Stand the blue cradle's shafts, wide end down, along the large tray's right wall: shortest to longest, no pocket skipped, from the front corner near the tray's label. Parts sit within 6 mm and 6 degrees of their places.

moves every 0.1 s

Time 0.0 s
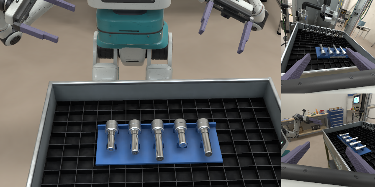C542 R440672522594528479471526408128e370716577 L562679509468533411410460517128e615716604

hold
R500497500 L500497500
R500491500e500491500 L500490500e500490500
R500483500e500482501 L500482500e500482500
R500477500e500477500 L500477500e500477500
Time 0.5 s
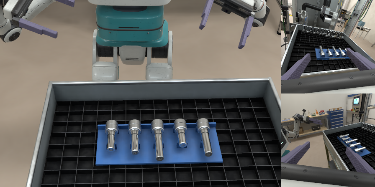C542 R440667522594528479471526408128e370712577 L562675509468533411410460517128e616711604

R500475500e499476498 L500476500e501476499
R500476500e500477499 L500477500e501477499
R500482500e500481502 L500482500e498482501
R500491500e501489503 L500490500e497491503
hold
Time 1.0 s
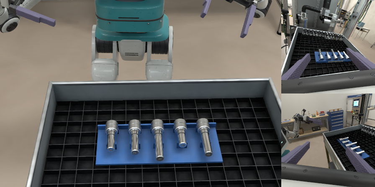C542 R440657522594528479471526408128e370701577 L562664509468533411410460517128e615700604

R500500500
hold
hold
L500500500
B500500495
B500500482
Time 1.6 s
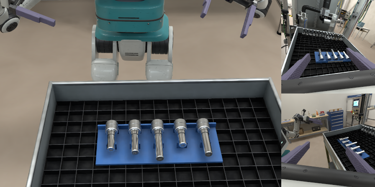C542 R440657523594528478471526408128e370701577 L562664509468533411410460518128e615701604

B500500465
R499500500 L499500500 B500500451
L499500499 B500500441
R499500501 B500500436
L499499500 B500500436
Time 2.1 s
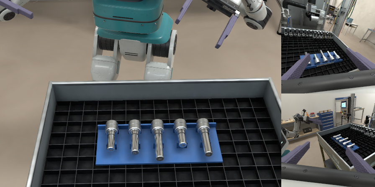C542 R424657532589528463456526414128e363701601 L541664498454533418414460532128e609700580

B500500442
B500500452
L501500500 B500500467
R501500499 B500500484
L502500500
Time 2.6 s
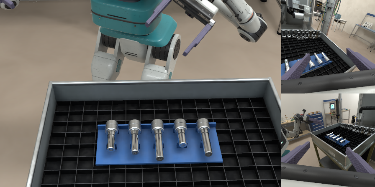C542 R408657545580528448441526423128e361701621 L517664491439533428422460547128e601700562

R501500499
hold
hold
L502507493500499499483
L503516484501499499474
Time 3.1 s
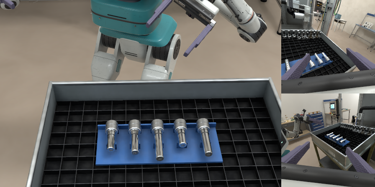C542 R408657545581528448441526423128e361701620 L518664490440533427421460547128e601701562

L505526474502498498500
L507533468502496497465
L508537464502495496500
L509538463503494495492
L510539463504493493500
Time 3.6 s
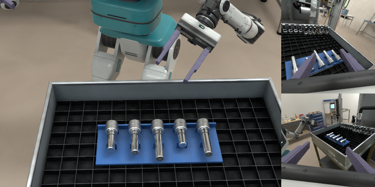C542 R408657545581528448441526423128e361701620 L522683472448540425416463539085e600703564

L510539463505491491491
L510537466505489490500
L509534469506489489491
L509529475507489488500
L509524480507488488492
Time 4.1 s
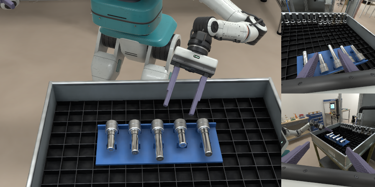C542 R408657545581528448441526423128e361701620 L528703455471557423404478519067e597697552

L507519485507488488500
L506515489507489488491
L505511493506489488500
L504508496505490489500
L502504498503495494500
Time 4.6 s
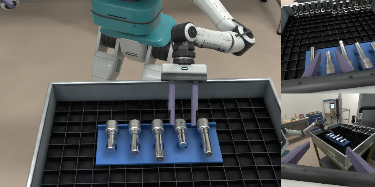C542 R408657545581528448441526423128e361701620 L531711449499569428400497498050e583698538

hold
L501500500500500500500
hold
L500501499500500500490
L499506494
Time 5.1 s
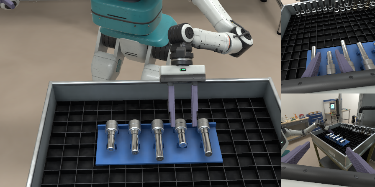C542 R408657545581528448441526423128e361701620 L531712448503570429400500495050e583698537

L499513488
L499520485
L500523485499501500500
L500521488
L500516492
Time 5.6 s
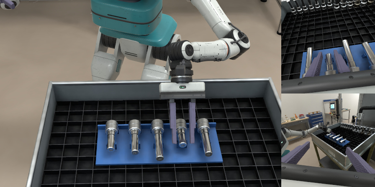C542 R408657545581528448441526423128e361701620 L531722442503570429400500496040e581701538

L499509496
hold
L501500500
L501500500500500500479
hold
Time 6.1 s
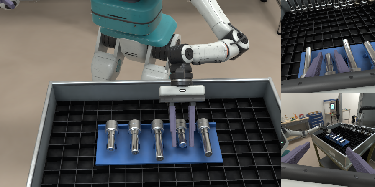C542 R408657545581528448441526423128e361701620 L531724441503570429400500497040e580702538

hold
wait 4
L500500500500500500495
hold
hold
L500491501502500500500
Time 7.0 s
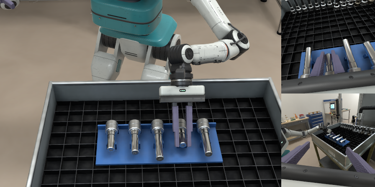C542 R408657545581528448441526423128e361701620 L531724441503570429400500496023e580702538

L500481503504500500500
L500471506506500500500
L500468510507500501506
L499469516507500501504
L499471521507500500500e502478490
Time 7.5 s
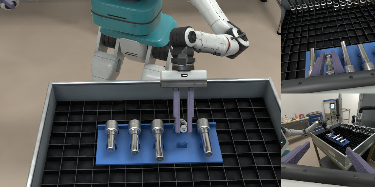C542 R408657545581528448441526423128e361701620 L531711446502578437400499497023e578696532

L499472524507500500500e508471491
L499472523506500500490e509470493
L500474516e507475495
L500477508e504480496
L500485504e502488498
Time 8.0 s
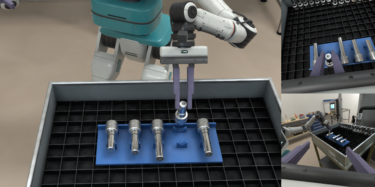C542 R408657545581528448441526423128e361701620 L531698455502583444400500497023e582682529

L500492501
hold
hold
L491498504
L482498507499500500500e492498494
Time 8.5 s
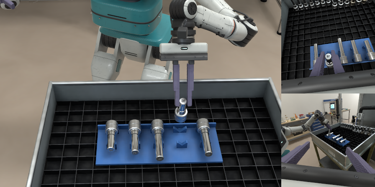C542 R408657545581528448441526423128e361701620 L529697456502583444400500497023e581681528

L470498511498499500500e489493491
L461498514497500500500e484488488
L454498517497500500500e481484486
L453498518497500501500e479482486
L453497518497500501500e476480486
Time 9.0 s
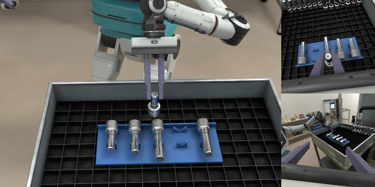C542 R408657545581528448441526423128e361701620 L510696462503580440400500496023e572675521

L452498518497501500500e471478486
L452498517497501500500e467475487
L452498517497500500500e464472488
L453498518496500500500e461471492
Re500500500 L453498518496500500500e459475494
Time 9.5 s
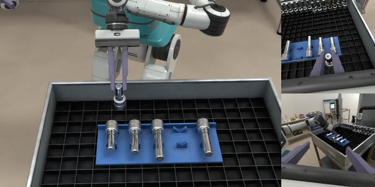C542 R408657545581528448441526423128e360701620 L481696472503575434400500496023e553661514

L452497518497501501500e457480497
L452496518497501501500e454477501
L453499518497500500500e453485504
L453498517496500500500e452491507
L454499517495501500500e453487511
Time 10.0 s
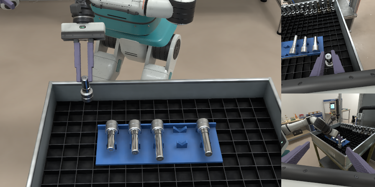C542 R408657545581528448441526423128e361701620 L455696481503571430400500496023e527652515

L456501516495501500500e455488514
L463504514
L470508512499500501500
L480516508499500501500
L487523505
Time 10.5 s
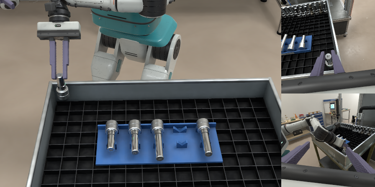C542 R408657545581528448441526423128e361701620 L436700487503567426400500496023e507651521

L494525503
L498523502
L500520501
L501517500
L501514501
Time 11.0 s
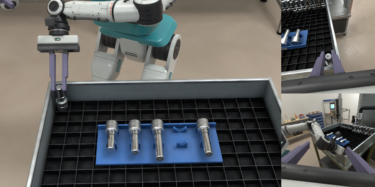C542 R408657545581528448441526423128e361701620 L434712488503567426400500496023e505658521

L500511501
L500506501
hold
hold
L500499500500500500500
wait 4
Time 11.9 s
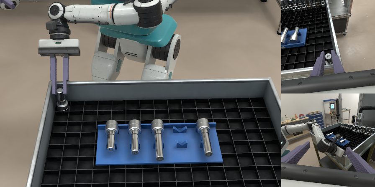C542 R408657545581528448441526423128e361701620 L434716488503567426400500496023e505660521

hold
hold
hold
L500499501500500500510
L500500500500500500506
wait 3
L500495501
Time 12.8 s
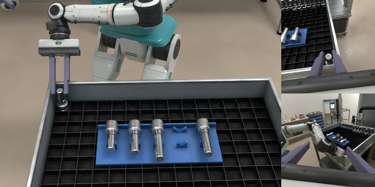C542 R408657545581528448441526423128e361701620 L434716488503567426400500496029e505660521

L500487502500500500521
L504478500
L508472495
L517475485
L525487475
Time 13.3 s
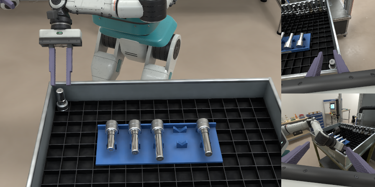C542 R408657545581528448441526423128e361701620 L437706487502567426400500496037e510654520

L531497467499500499500
L534504463498500499500
L534507462498500500500
L535508462
L535508462499500500500
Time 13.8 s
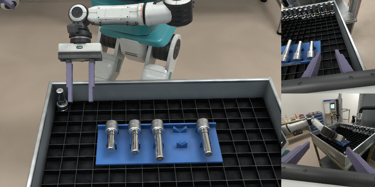C542 R408657545581528448441526423128e361701620 L457706466503565424400500496050e530654514

L535507462498500500500
L534507463e531501499
L534507464499500500500
L528505469499500500500
L521505477499500500500
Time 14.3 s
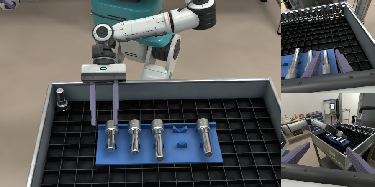C542 R408657545581528448441526423128e361701620 L474710448503564423400500496050e546657514

L512503487
L505501495
hold
hold
L500508497500500500490
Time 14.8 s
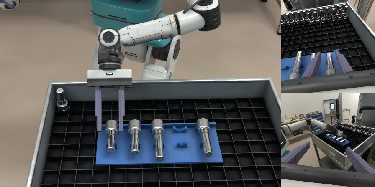C542 R408657545581528448441526423128e361701620 L479711443503563422400500496050e549657514

L500516492
L500522489
L500522488
L500521490
L500516492
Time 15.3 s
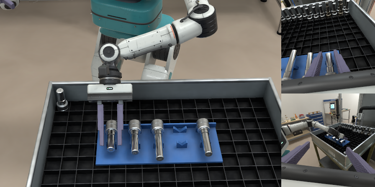C542 R408657545581528448441526423128e361701620 L479721438503563423400500496040e546663514

L500509495
hold
hold
L500500500500500500479
L500500500
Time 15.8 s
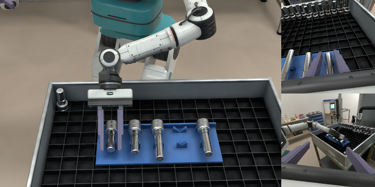C542 R408657545581528448441526423128e361701620 L479724436503563422400500496040e546664514

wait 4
L500500500500500500495
hold
hold
L500492501
L500484502502500500500
L500474505503499500500e503483501
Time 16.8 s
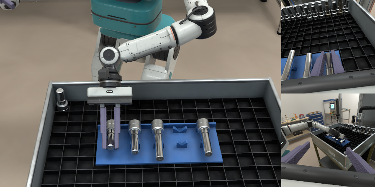C542 R408657545581528448441526423128e361701620 L479722437503563423400500497023e546663514

L500470507503499500504e502480501
L499470511504500500500
L499471516504500500500
L499474521504500500500
L499476524504500500500
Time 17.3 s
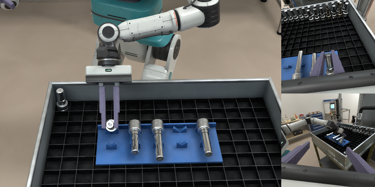C542 R408657545581528448441526423128e361701620 L479706444503570428400501496023e548654514

L499476523503500501500
L500474519502500500490
L499476513501500500500
L499479508
L499487504
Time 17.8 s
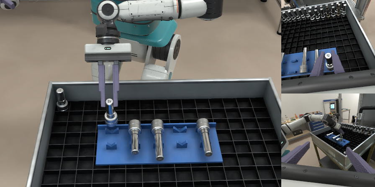C542 R408657545581528448441526423128e361701620 L478695453503572431400500496023e550648515

hold
hold
hold
L492498505499500500500
L483498510498500500500
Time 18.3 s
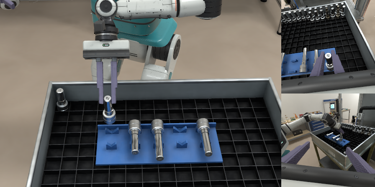C542 R408657545581528448441526423128e361701620 L476694455503572430400500496023e549648515

L471498516497500500500
L463498520496500500500
L457498524495500500500e460496502
L456498525494500500500e456495505
L455498525494500500500
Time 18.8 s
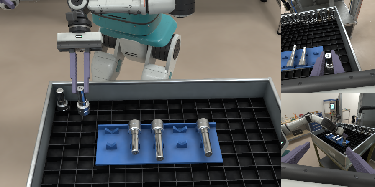C542 R408657545581528448441526423128e361701620 L454694466504565424400500496023e529646516

L456500525495501501500
L461503522495501501500
L467507518495501500500
L477515513
L486522509
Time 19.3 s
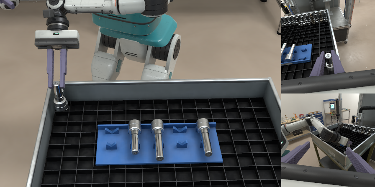C542 R408657545581528448441526423128e361701620 L436699475503560420400500497023e509650521

L494525504
L499524502
L500521501
L500517501
L500514501
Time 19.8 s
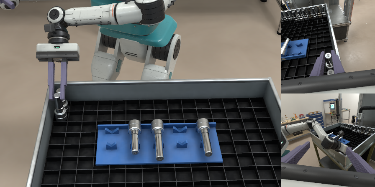C542 R408657545581528448441526423128e361701620 L435712476502560420400500497023e507657521

L500512501
L500506501
hold
hold
L500499500500500500500
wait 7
L500499501500500500510
L500500500500500500506
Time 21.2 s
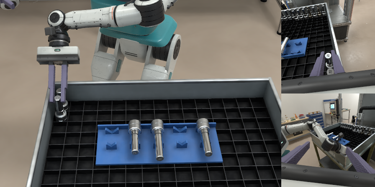C542 R408657545581528448441526423128e361701620 L435714476503559419400500497023e506658521

hold
hold
hold
L500495501
L500488502500499500521
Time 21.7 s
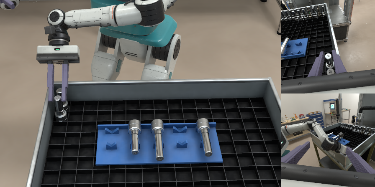C542 R408657545581528448441526423128e361701620 L435713476502559419400500497029e506658521

L504479501
L508472499
L518476492501500500500
L529486484
L536496478501500500500
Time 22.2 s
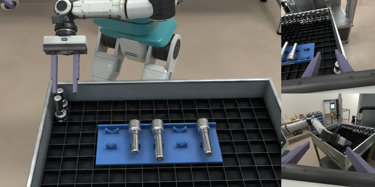C542 R408657545581528448441526423128e361701620 L443702473503560420400500496050e515651518

L540503475501500500500
L542507474501500500500
L542509474
L542509474501500500500
L542509474502500500500e540500499
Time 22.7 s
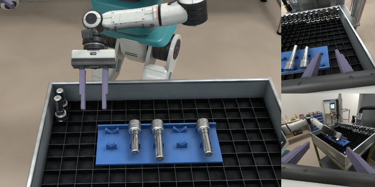C542 R408657545581528448441526423128e361701620 L466705459502561421400500497050e538653514

L542508473
L542507474
L541509474501500499500
L540508475
L534506479501499500500
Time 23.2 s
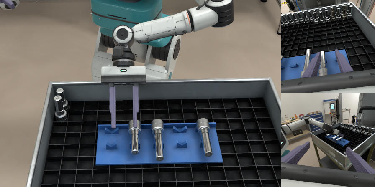C542 R408657545581528448441526423128e361701620 L491710444503563422400500497050e559655516

L525505484
L514503491
L506501497
hold
hold
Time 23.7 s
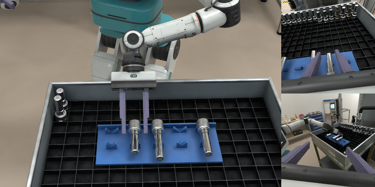C542 R408657545581528448441526423128e361701620 L496711441503563422400500496050e564656518

L500508496500500500490e496498499
L500516491e494502498
L499520488e496510498
L500523488e496513498
L501521490e495510498
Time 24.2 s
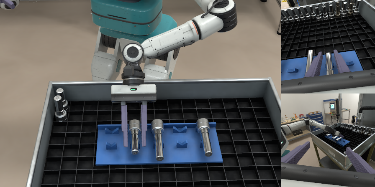C542 R408657545581528448441526423128e361701620 L496721436503563423400500496040e562659517

L500516492
L499508495
L500503499
hold
L501500500500500500479
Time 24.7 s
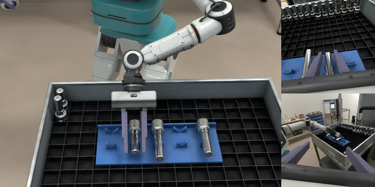C542 R408657545581528448441526423128e361701620 L496724434503563422400500496040e560661516

hold
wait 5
L499500500500500500494
hold
hold
L500491501501500500500
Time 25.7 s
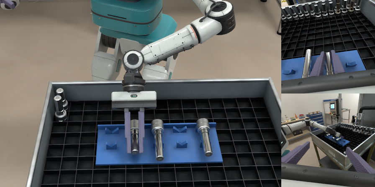C542 R408657545581528448441526423128e361701620 L496724434503563423400500496023e560661516

L500481502502500500500
L499470505502500500500
L499467509503500500500
L500466513503500500500
L500468517503500500500e506482504
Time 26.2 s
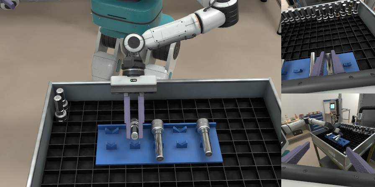C542 R408657545581528448441526423128e361701620 L496710438502567426400500497023e563655517

L500473523503499500500e505483504
L500475526503500500500e505486504
L499474526503500500500e505488504
L500472523502500500490e504487504
L499473517e504488504
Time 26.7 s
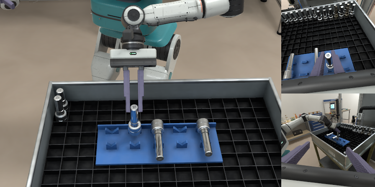C542 R408657545581528448441526423128e361701620 L496697451503571429400501497023e566648520

L499477512e501490503
L500486506e501494502
hold
hold
hold
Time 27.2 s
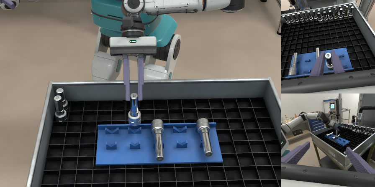C542 R408657545581528448441526423128e361701620 L496691454503571430400500497023e567645521

hold
hold
L491498502
L480498504
L467498507498500500500
L458498509
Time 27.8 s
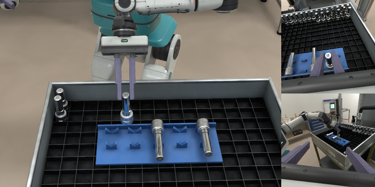C542 R408657545581528448441526423128e361701620 L487691455503570429400501496023e559644518

L451499510498500501500
L449498510497500501500e452495496
L449498510497500500500e451496499
L450497510497500500500e450499502
L449499510497500500500e451501506
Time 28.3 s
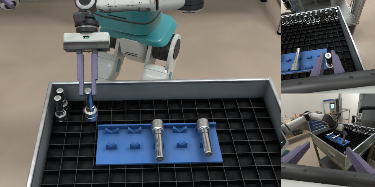C542 R408657545581528448441526423128e361701620 L460691460503567426400500496023e532643516

L450501510497501500500e452502509
L456503509497501500500e458504510
L464506508e465505510
L474514505498500501500
L482521504
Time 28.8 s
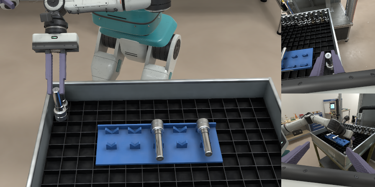C542 R408657545581528448441526423128e361701620 L437695464503565424400500496023e510646521

L492524502
L498523501
L501520500
L501517500
L500514501
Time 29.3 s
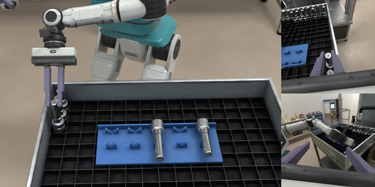C542 R408657545581528448441526423128e361701620 L435708464503564423400500496023e508653521

L500511501
L500506501
hold
hold
L500499500500500500500
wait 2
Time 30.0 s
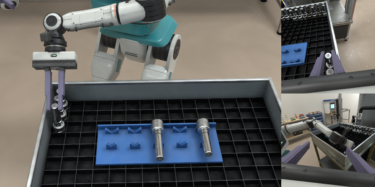C542 R408657545581528448441526423128e361701620 L435711464503564423400500496023e507655521

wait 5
L500499501500500500510
L500500500500500500506
hold
hold
hold
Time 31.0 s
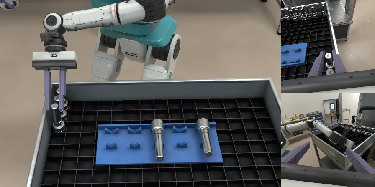C542 R408657545581528448441526423128e361701620 L435711464503564423400500496029e507655521

L500496501
L500488503501500500521
L504478503
L510472501
L520475498
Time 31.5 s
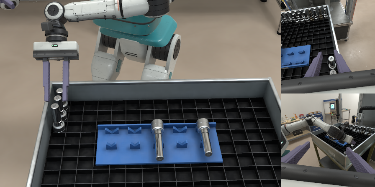C542 R408657545581528448441526423128e361701620 L438701465503564423400499496050e510650520

L531485495
L541495491
L546501488
L548505487500500499500
L549506488
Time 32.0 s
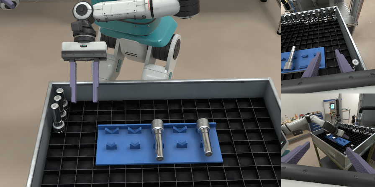C542 R408657545581528448441526423128e361701620 L459699460503564423400500496050e532647515

L549507488e547499499
L548507487
L548506487
L549506488
L549507488
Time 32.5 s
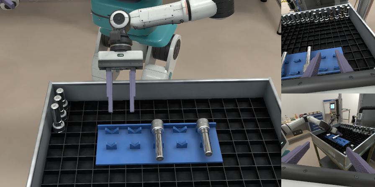C542 R408657545581528448441526423128e361701620 L489703454503564423400500496050e558649517

L549507488e544504513
L548506487
L548506487
L549507488
L549507488
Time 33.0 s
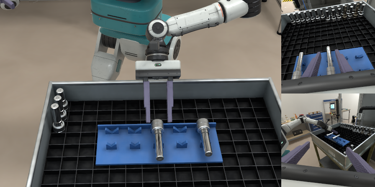C542 R408657545581528448441526423128e361701620 L516706447503564423400500496050e581653526

L549507488e534508523
L549506488e531506524
L547505488e528507524
L546506488e523508522
L540505489e519508519
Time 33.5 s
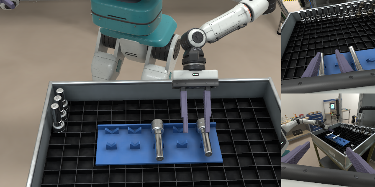C542 R408657545581528448441526423128e361701620 L542710441503564423400500496050e597657539

L529504493e513506514
L517502496e507502508
Le503501503
hold
hold
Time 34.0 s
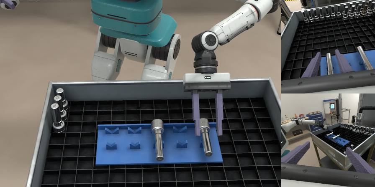C542 R408657545581528448441526423128e361701620 L548711440503564423400500496050e600659543

L500501499499500500490
L500508496
L501516493
L500521489
L500523488
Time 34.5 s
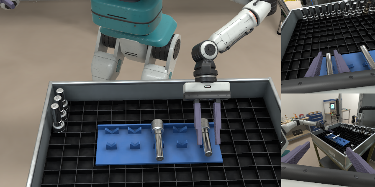C542 R408657545581528448441526423128e361701620 L548718436503564423400500496040e599660541

L500521490
L500516492e493500493
L500509495
hold
hold
L500500501500500500479
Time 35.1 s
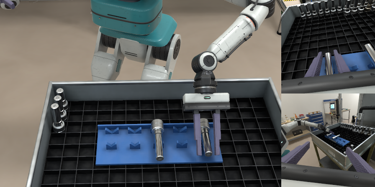C542 R408657545581528448441526423128e361701620 L549724433503564423400500496040e596661538

hold
hold
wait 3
L499500500500500500494
hold
hold
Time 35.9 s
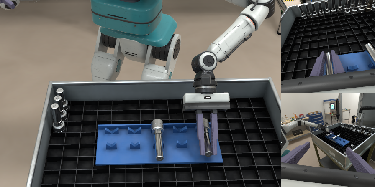C542 R408657545581528448441526423128e361701620 L549724433503564423400500496023e596661538

L499492501501500500500
L499482502
L500472504502500501500
L500468506
L500467509501499500500
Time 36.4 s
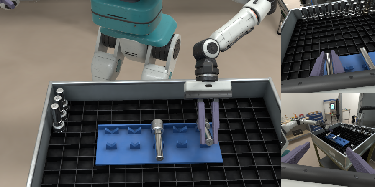C542 R408657545581528448441526423128e361701620 L549715435502566425400500497023e598659540

L500468513502499500500
L500469517502500500500
L499471520501500500500
L500476524501499500500
L500477527502499501500
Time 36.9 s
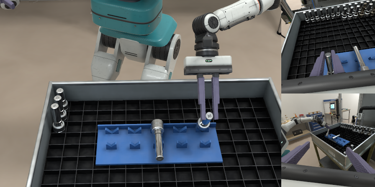C542 R408657545581528448441526423128e361701620 L548700447503569428400501496023e602657545

L499475525502500501500
L499473521501500500490
L500474516500500500500
L500478511
L500486505
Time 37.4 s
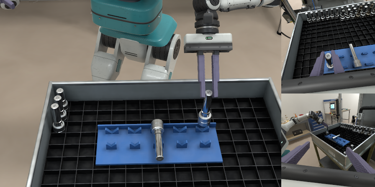C542 R408657545581528448441526423128e361701620 L548689456503571429400500496023e604657549

hold
L500498500
hold
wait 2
L490498500
L479498500e490490488
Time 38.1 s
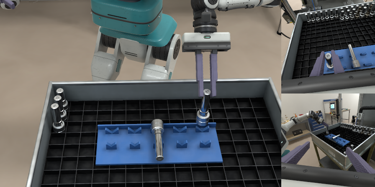C542 R408657545581528448441526423128e361701620 L547688456503570429400500496023e603656548

L464498500499500500500e482483480
L454496500
L448497501499500500500
L447498500
L447498500
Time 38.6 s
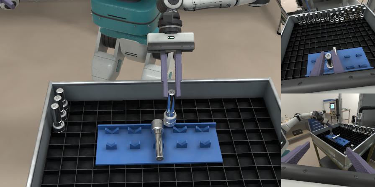C542 R408657545581528448441526423128e361701620 L522688455503570428400500496023e589647533

L446498500
L446498500498500500500e454486477
L446498500e453487481
L446498500e452490484
L446498500e450492487
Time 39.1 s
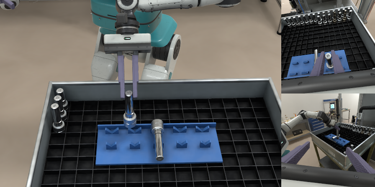C542 R408657545581528448441526423128e361701620 L489688454503569427400500496023e563641521

L446497500
L446497500498501501500
L446497500
L447497499
L447498499
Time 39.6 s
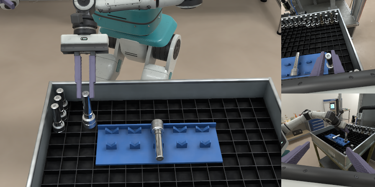C542 R408657545581528448441526423128e361701620 L459688453503568427400500496023e534640517

L448499499498500500500
L454502500
L462504500498501500500
L472511499
L480518498
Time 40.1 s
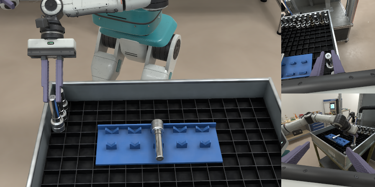C542 R408657545581528448441526423128e361701620 L437693452503567426400500496023e509645522

L490524498
L498524500
L501521500
L501518500
L501514500
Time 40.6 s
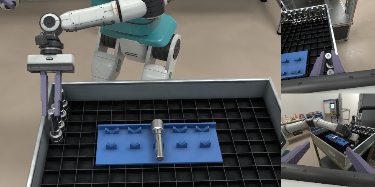C542 R408657545581528448441526423128e361701620 L436705452503567425400500496023e506652522

L501512501
L501506501
L500501501
hold
hold
L500499500500500500500
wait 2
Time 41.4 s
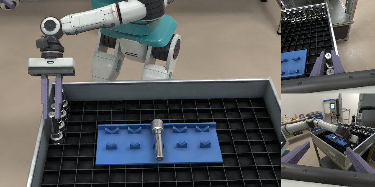C542 R408657545581528448441526423128e361701620 L436708452503566425400500496023e506653521

hold
L500500500500500500510
L500500500500500500506
hold
hold
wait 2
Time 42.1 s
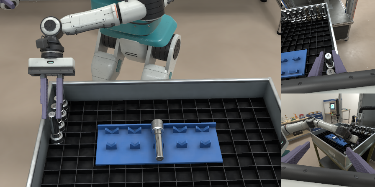C542 R408657545581528448441526423128e361701620 L436708452503566425400500496029e506653521

L500497501
L500490502
L502482502501500500521
L507474502
L516474500
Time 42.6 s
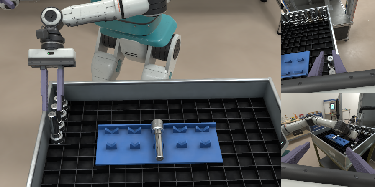C542 R408657545581528448441526423128e361701620 L438698453502567426400500497029e508649521

L528484496499500500500
L538496492
L544504489
L547508487499499500500
L547511487
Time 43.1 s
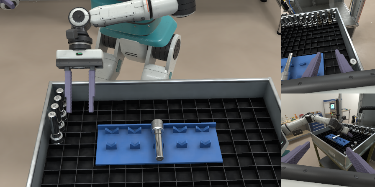C542 R408657545581528448441526423128e361701620 L458698449502565424400499496050e529646516

L547511488
L547511488500500499500e542502499
L547511488499500499500e542501502
L546511488
L546511488
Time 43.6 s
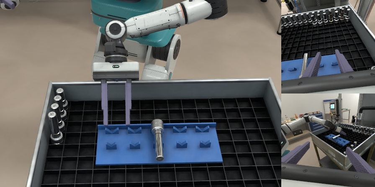C542 R408657545581528448441526423128e361701620 L486704442503564424400500496050e553648516

L547511488500500500500
L547511488499500500500
L545511488e534506511
L540510490e528503511
L530506492499500500500
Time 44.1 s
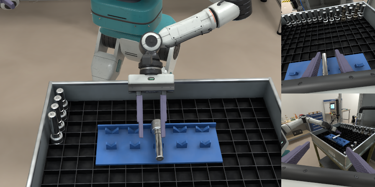C542 R408657545581528448441526423128e361701620 L510710436503564423400500497050e573652522

L519504495
L509502498
hold
hold
hold
L500508496500500500490
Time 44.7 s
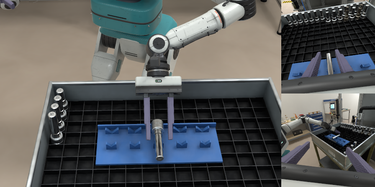C542 R408657545581528448441526423128e361701620 L513711435503563422400500497050e576653523

L500516491
L501522489
L500523488
L500521489
L500517492
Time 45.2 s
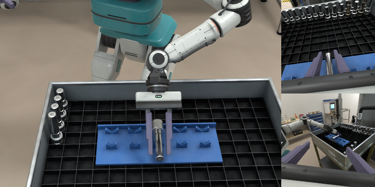C542 R408657545581528448441526423128e361701620 L514720430503563423400500497040e573658521

L500509496
hold
hold
L500500500500499500478
hold
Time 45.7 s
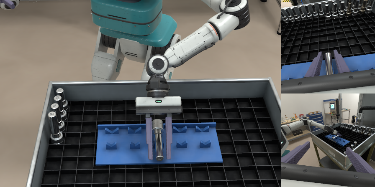C542 R408657545581528448441526423128e361701620 L514724428503563422400500496040e572659521

L500500500
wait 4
L500500500500500500494
hold
hold
L500491501
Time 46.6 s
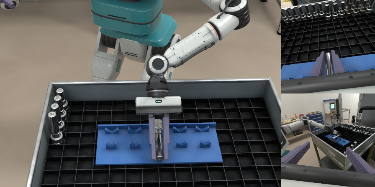C542 R408657545581528448441526423128e361701620 L514724428503563422400500496023e572659521

L499480503501500500500e502487502
L499469505502500500500
L499465508502500500500
L499465511501500500500
L500466514501500500500
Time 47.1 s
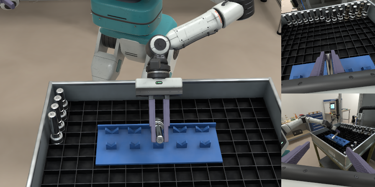C542 R408657545581528448441526423128e361701620 L514710433503566425400500497023e575653523

L500467518501499500500
L499469522501500500500
L499474526502500500500
L499475529e507488507
L499474528501499500500e507487507
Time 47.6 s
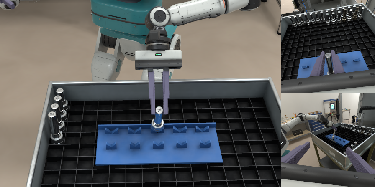C542 R408657545581528448441526423128e361701620 L513696446503568427400500497023e580647527

L500473525501499500490e507489507
L500473519e504491505
L499477514e502492504
L499485507
hold
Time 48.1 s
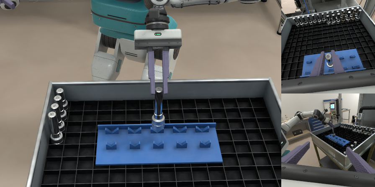C542 R408657545581528448441526423128e361701620 L513685455503569428400501496023e581642529

hold
hold
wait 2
L490498499
L479497497
L465497495500500501500
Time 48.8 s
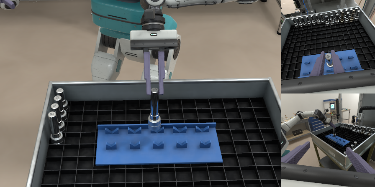C542 R408657545581528448441526423128e361701620 L510685454503569428400500496023e577641527

L455498493501500501500
L448498492
L446497492500501500500e448491487
L447497492500501500500e448492491
L447497492500500500500
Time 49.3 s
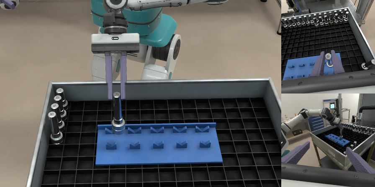C542 R408657545581528448441526423128e361701620 L484685449503571430400500496023e551638519

L446497492501500500500
L446497491
L447497491500501501500
L448498491500501501500
L452500492500500500500
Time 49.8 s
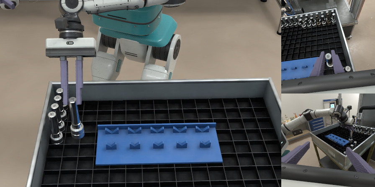C542 R408657545581528448441526423128e361701620 L452685443503573432400500496023e518640520

L459505493500500500500
L469511494
L478517495
L489522497
L497524499
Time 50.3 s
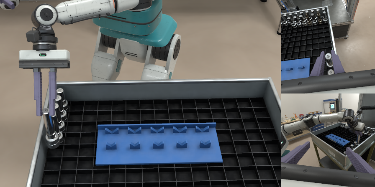C542 R408657545581528448441526423128e361701620 L436694440502574433400500496023e497649527

L502522499
L502518500
L501514500
L501511501
L501506501
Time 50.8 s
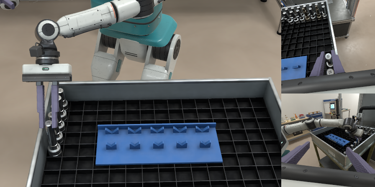C542 R408657545581528448441526423128e361701620 L436705440503573432400500496023e498654525

hold
hold
L500499500500500500500
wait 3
L500498501
hold
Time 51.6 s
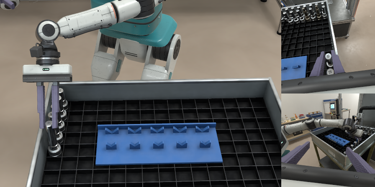C542 R408657545581528448441526423128e361701620 L436704440502573432400500496023e499654525

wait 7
L500500501500500500510
L500500501500500500506
hold
hold
L500500500
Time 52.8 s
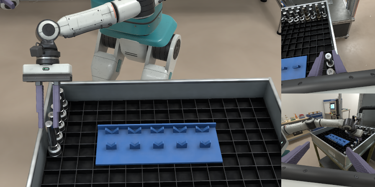C542 R408657545581528448441526423128e361701620 L436704440502573432400500496029e499654525

hold
L500498501
L500492502501500500500
L501482503501500500540
L502474506500500499540
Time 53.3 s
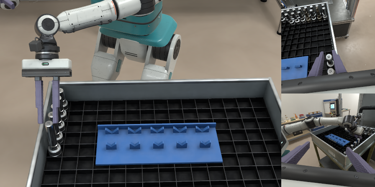C542 R408657545581528448441526423128e361701620 L436700441502574432400500496029e499652526

L506471511500500500540
L513474518500500500540
L519478524500500500540
L524482529500500500540
L527485532500499500540
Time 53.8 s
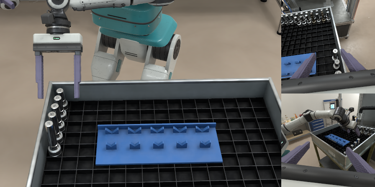C542 R408657545581528448441526423128e361701620 L444687452502573432400500497088e514641521

L528488533501499500540
L524490529
L518493521
L511497513
L505500506
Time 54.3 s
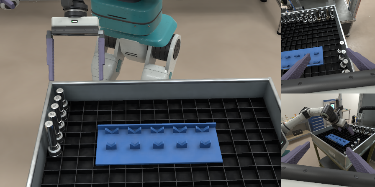C542 R408657545581528448441526423128e361701620 L455682465502573432400499496128e528635519

hold
hold
hold
hold
hold
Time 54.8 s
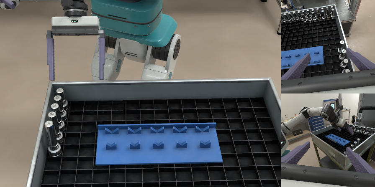C542 R408657545581528448441526423128e361701620 L455682466503573432400500496128e528635520

hold
hold
hold
hold
hold
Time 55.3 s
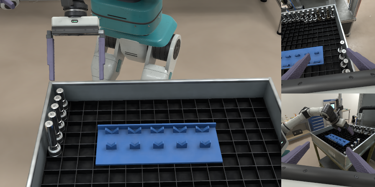C542 R408657545581528448441526423128e361701620 L455682466503573432400500496128e528635520

done
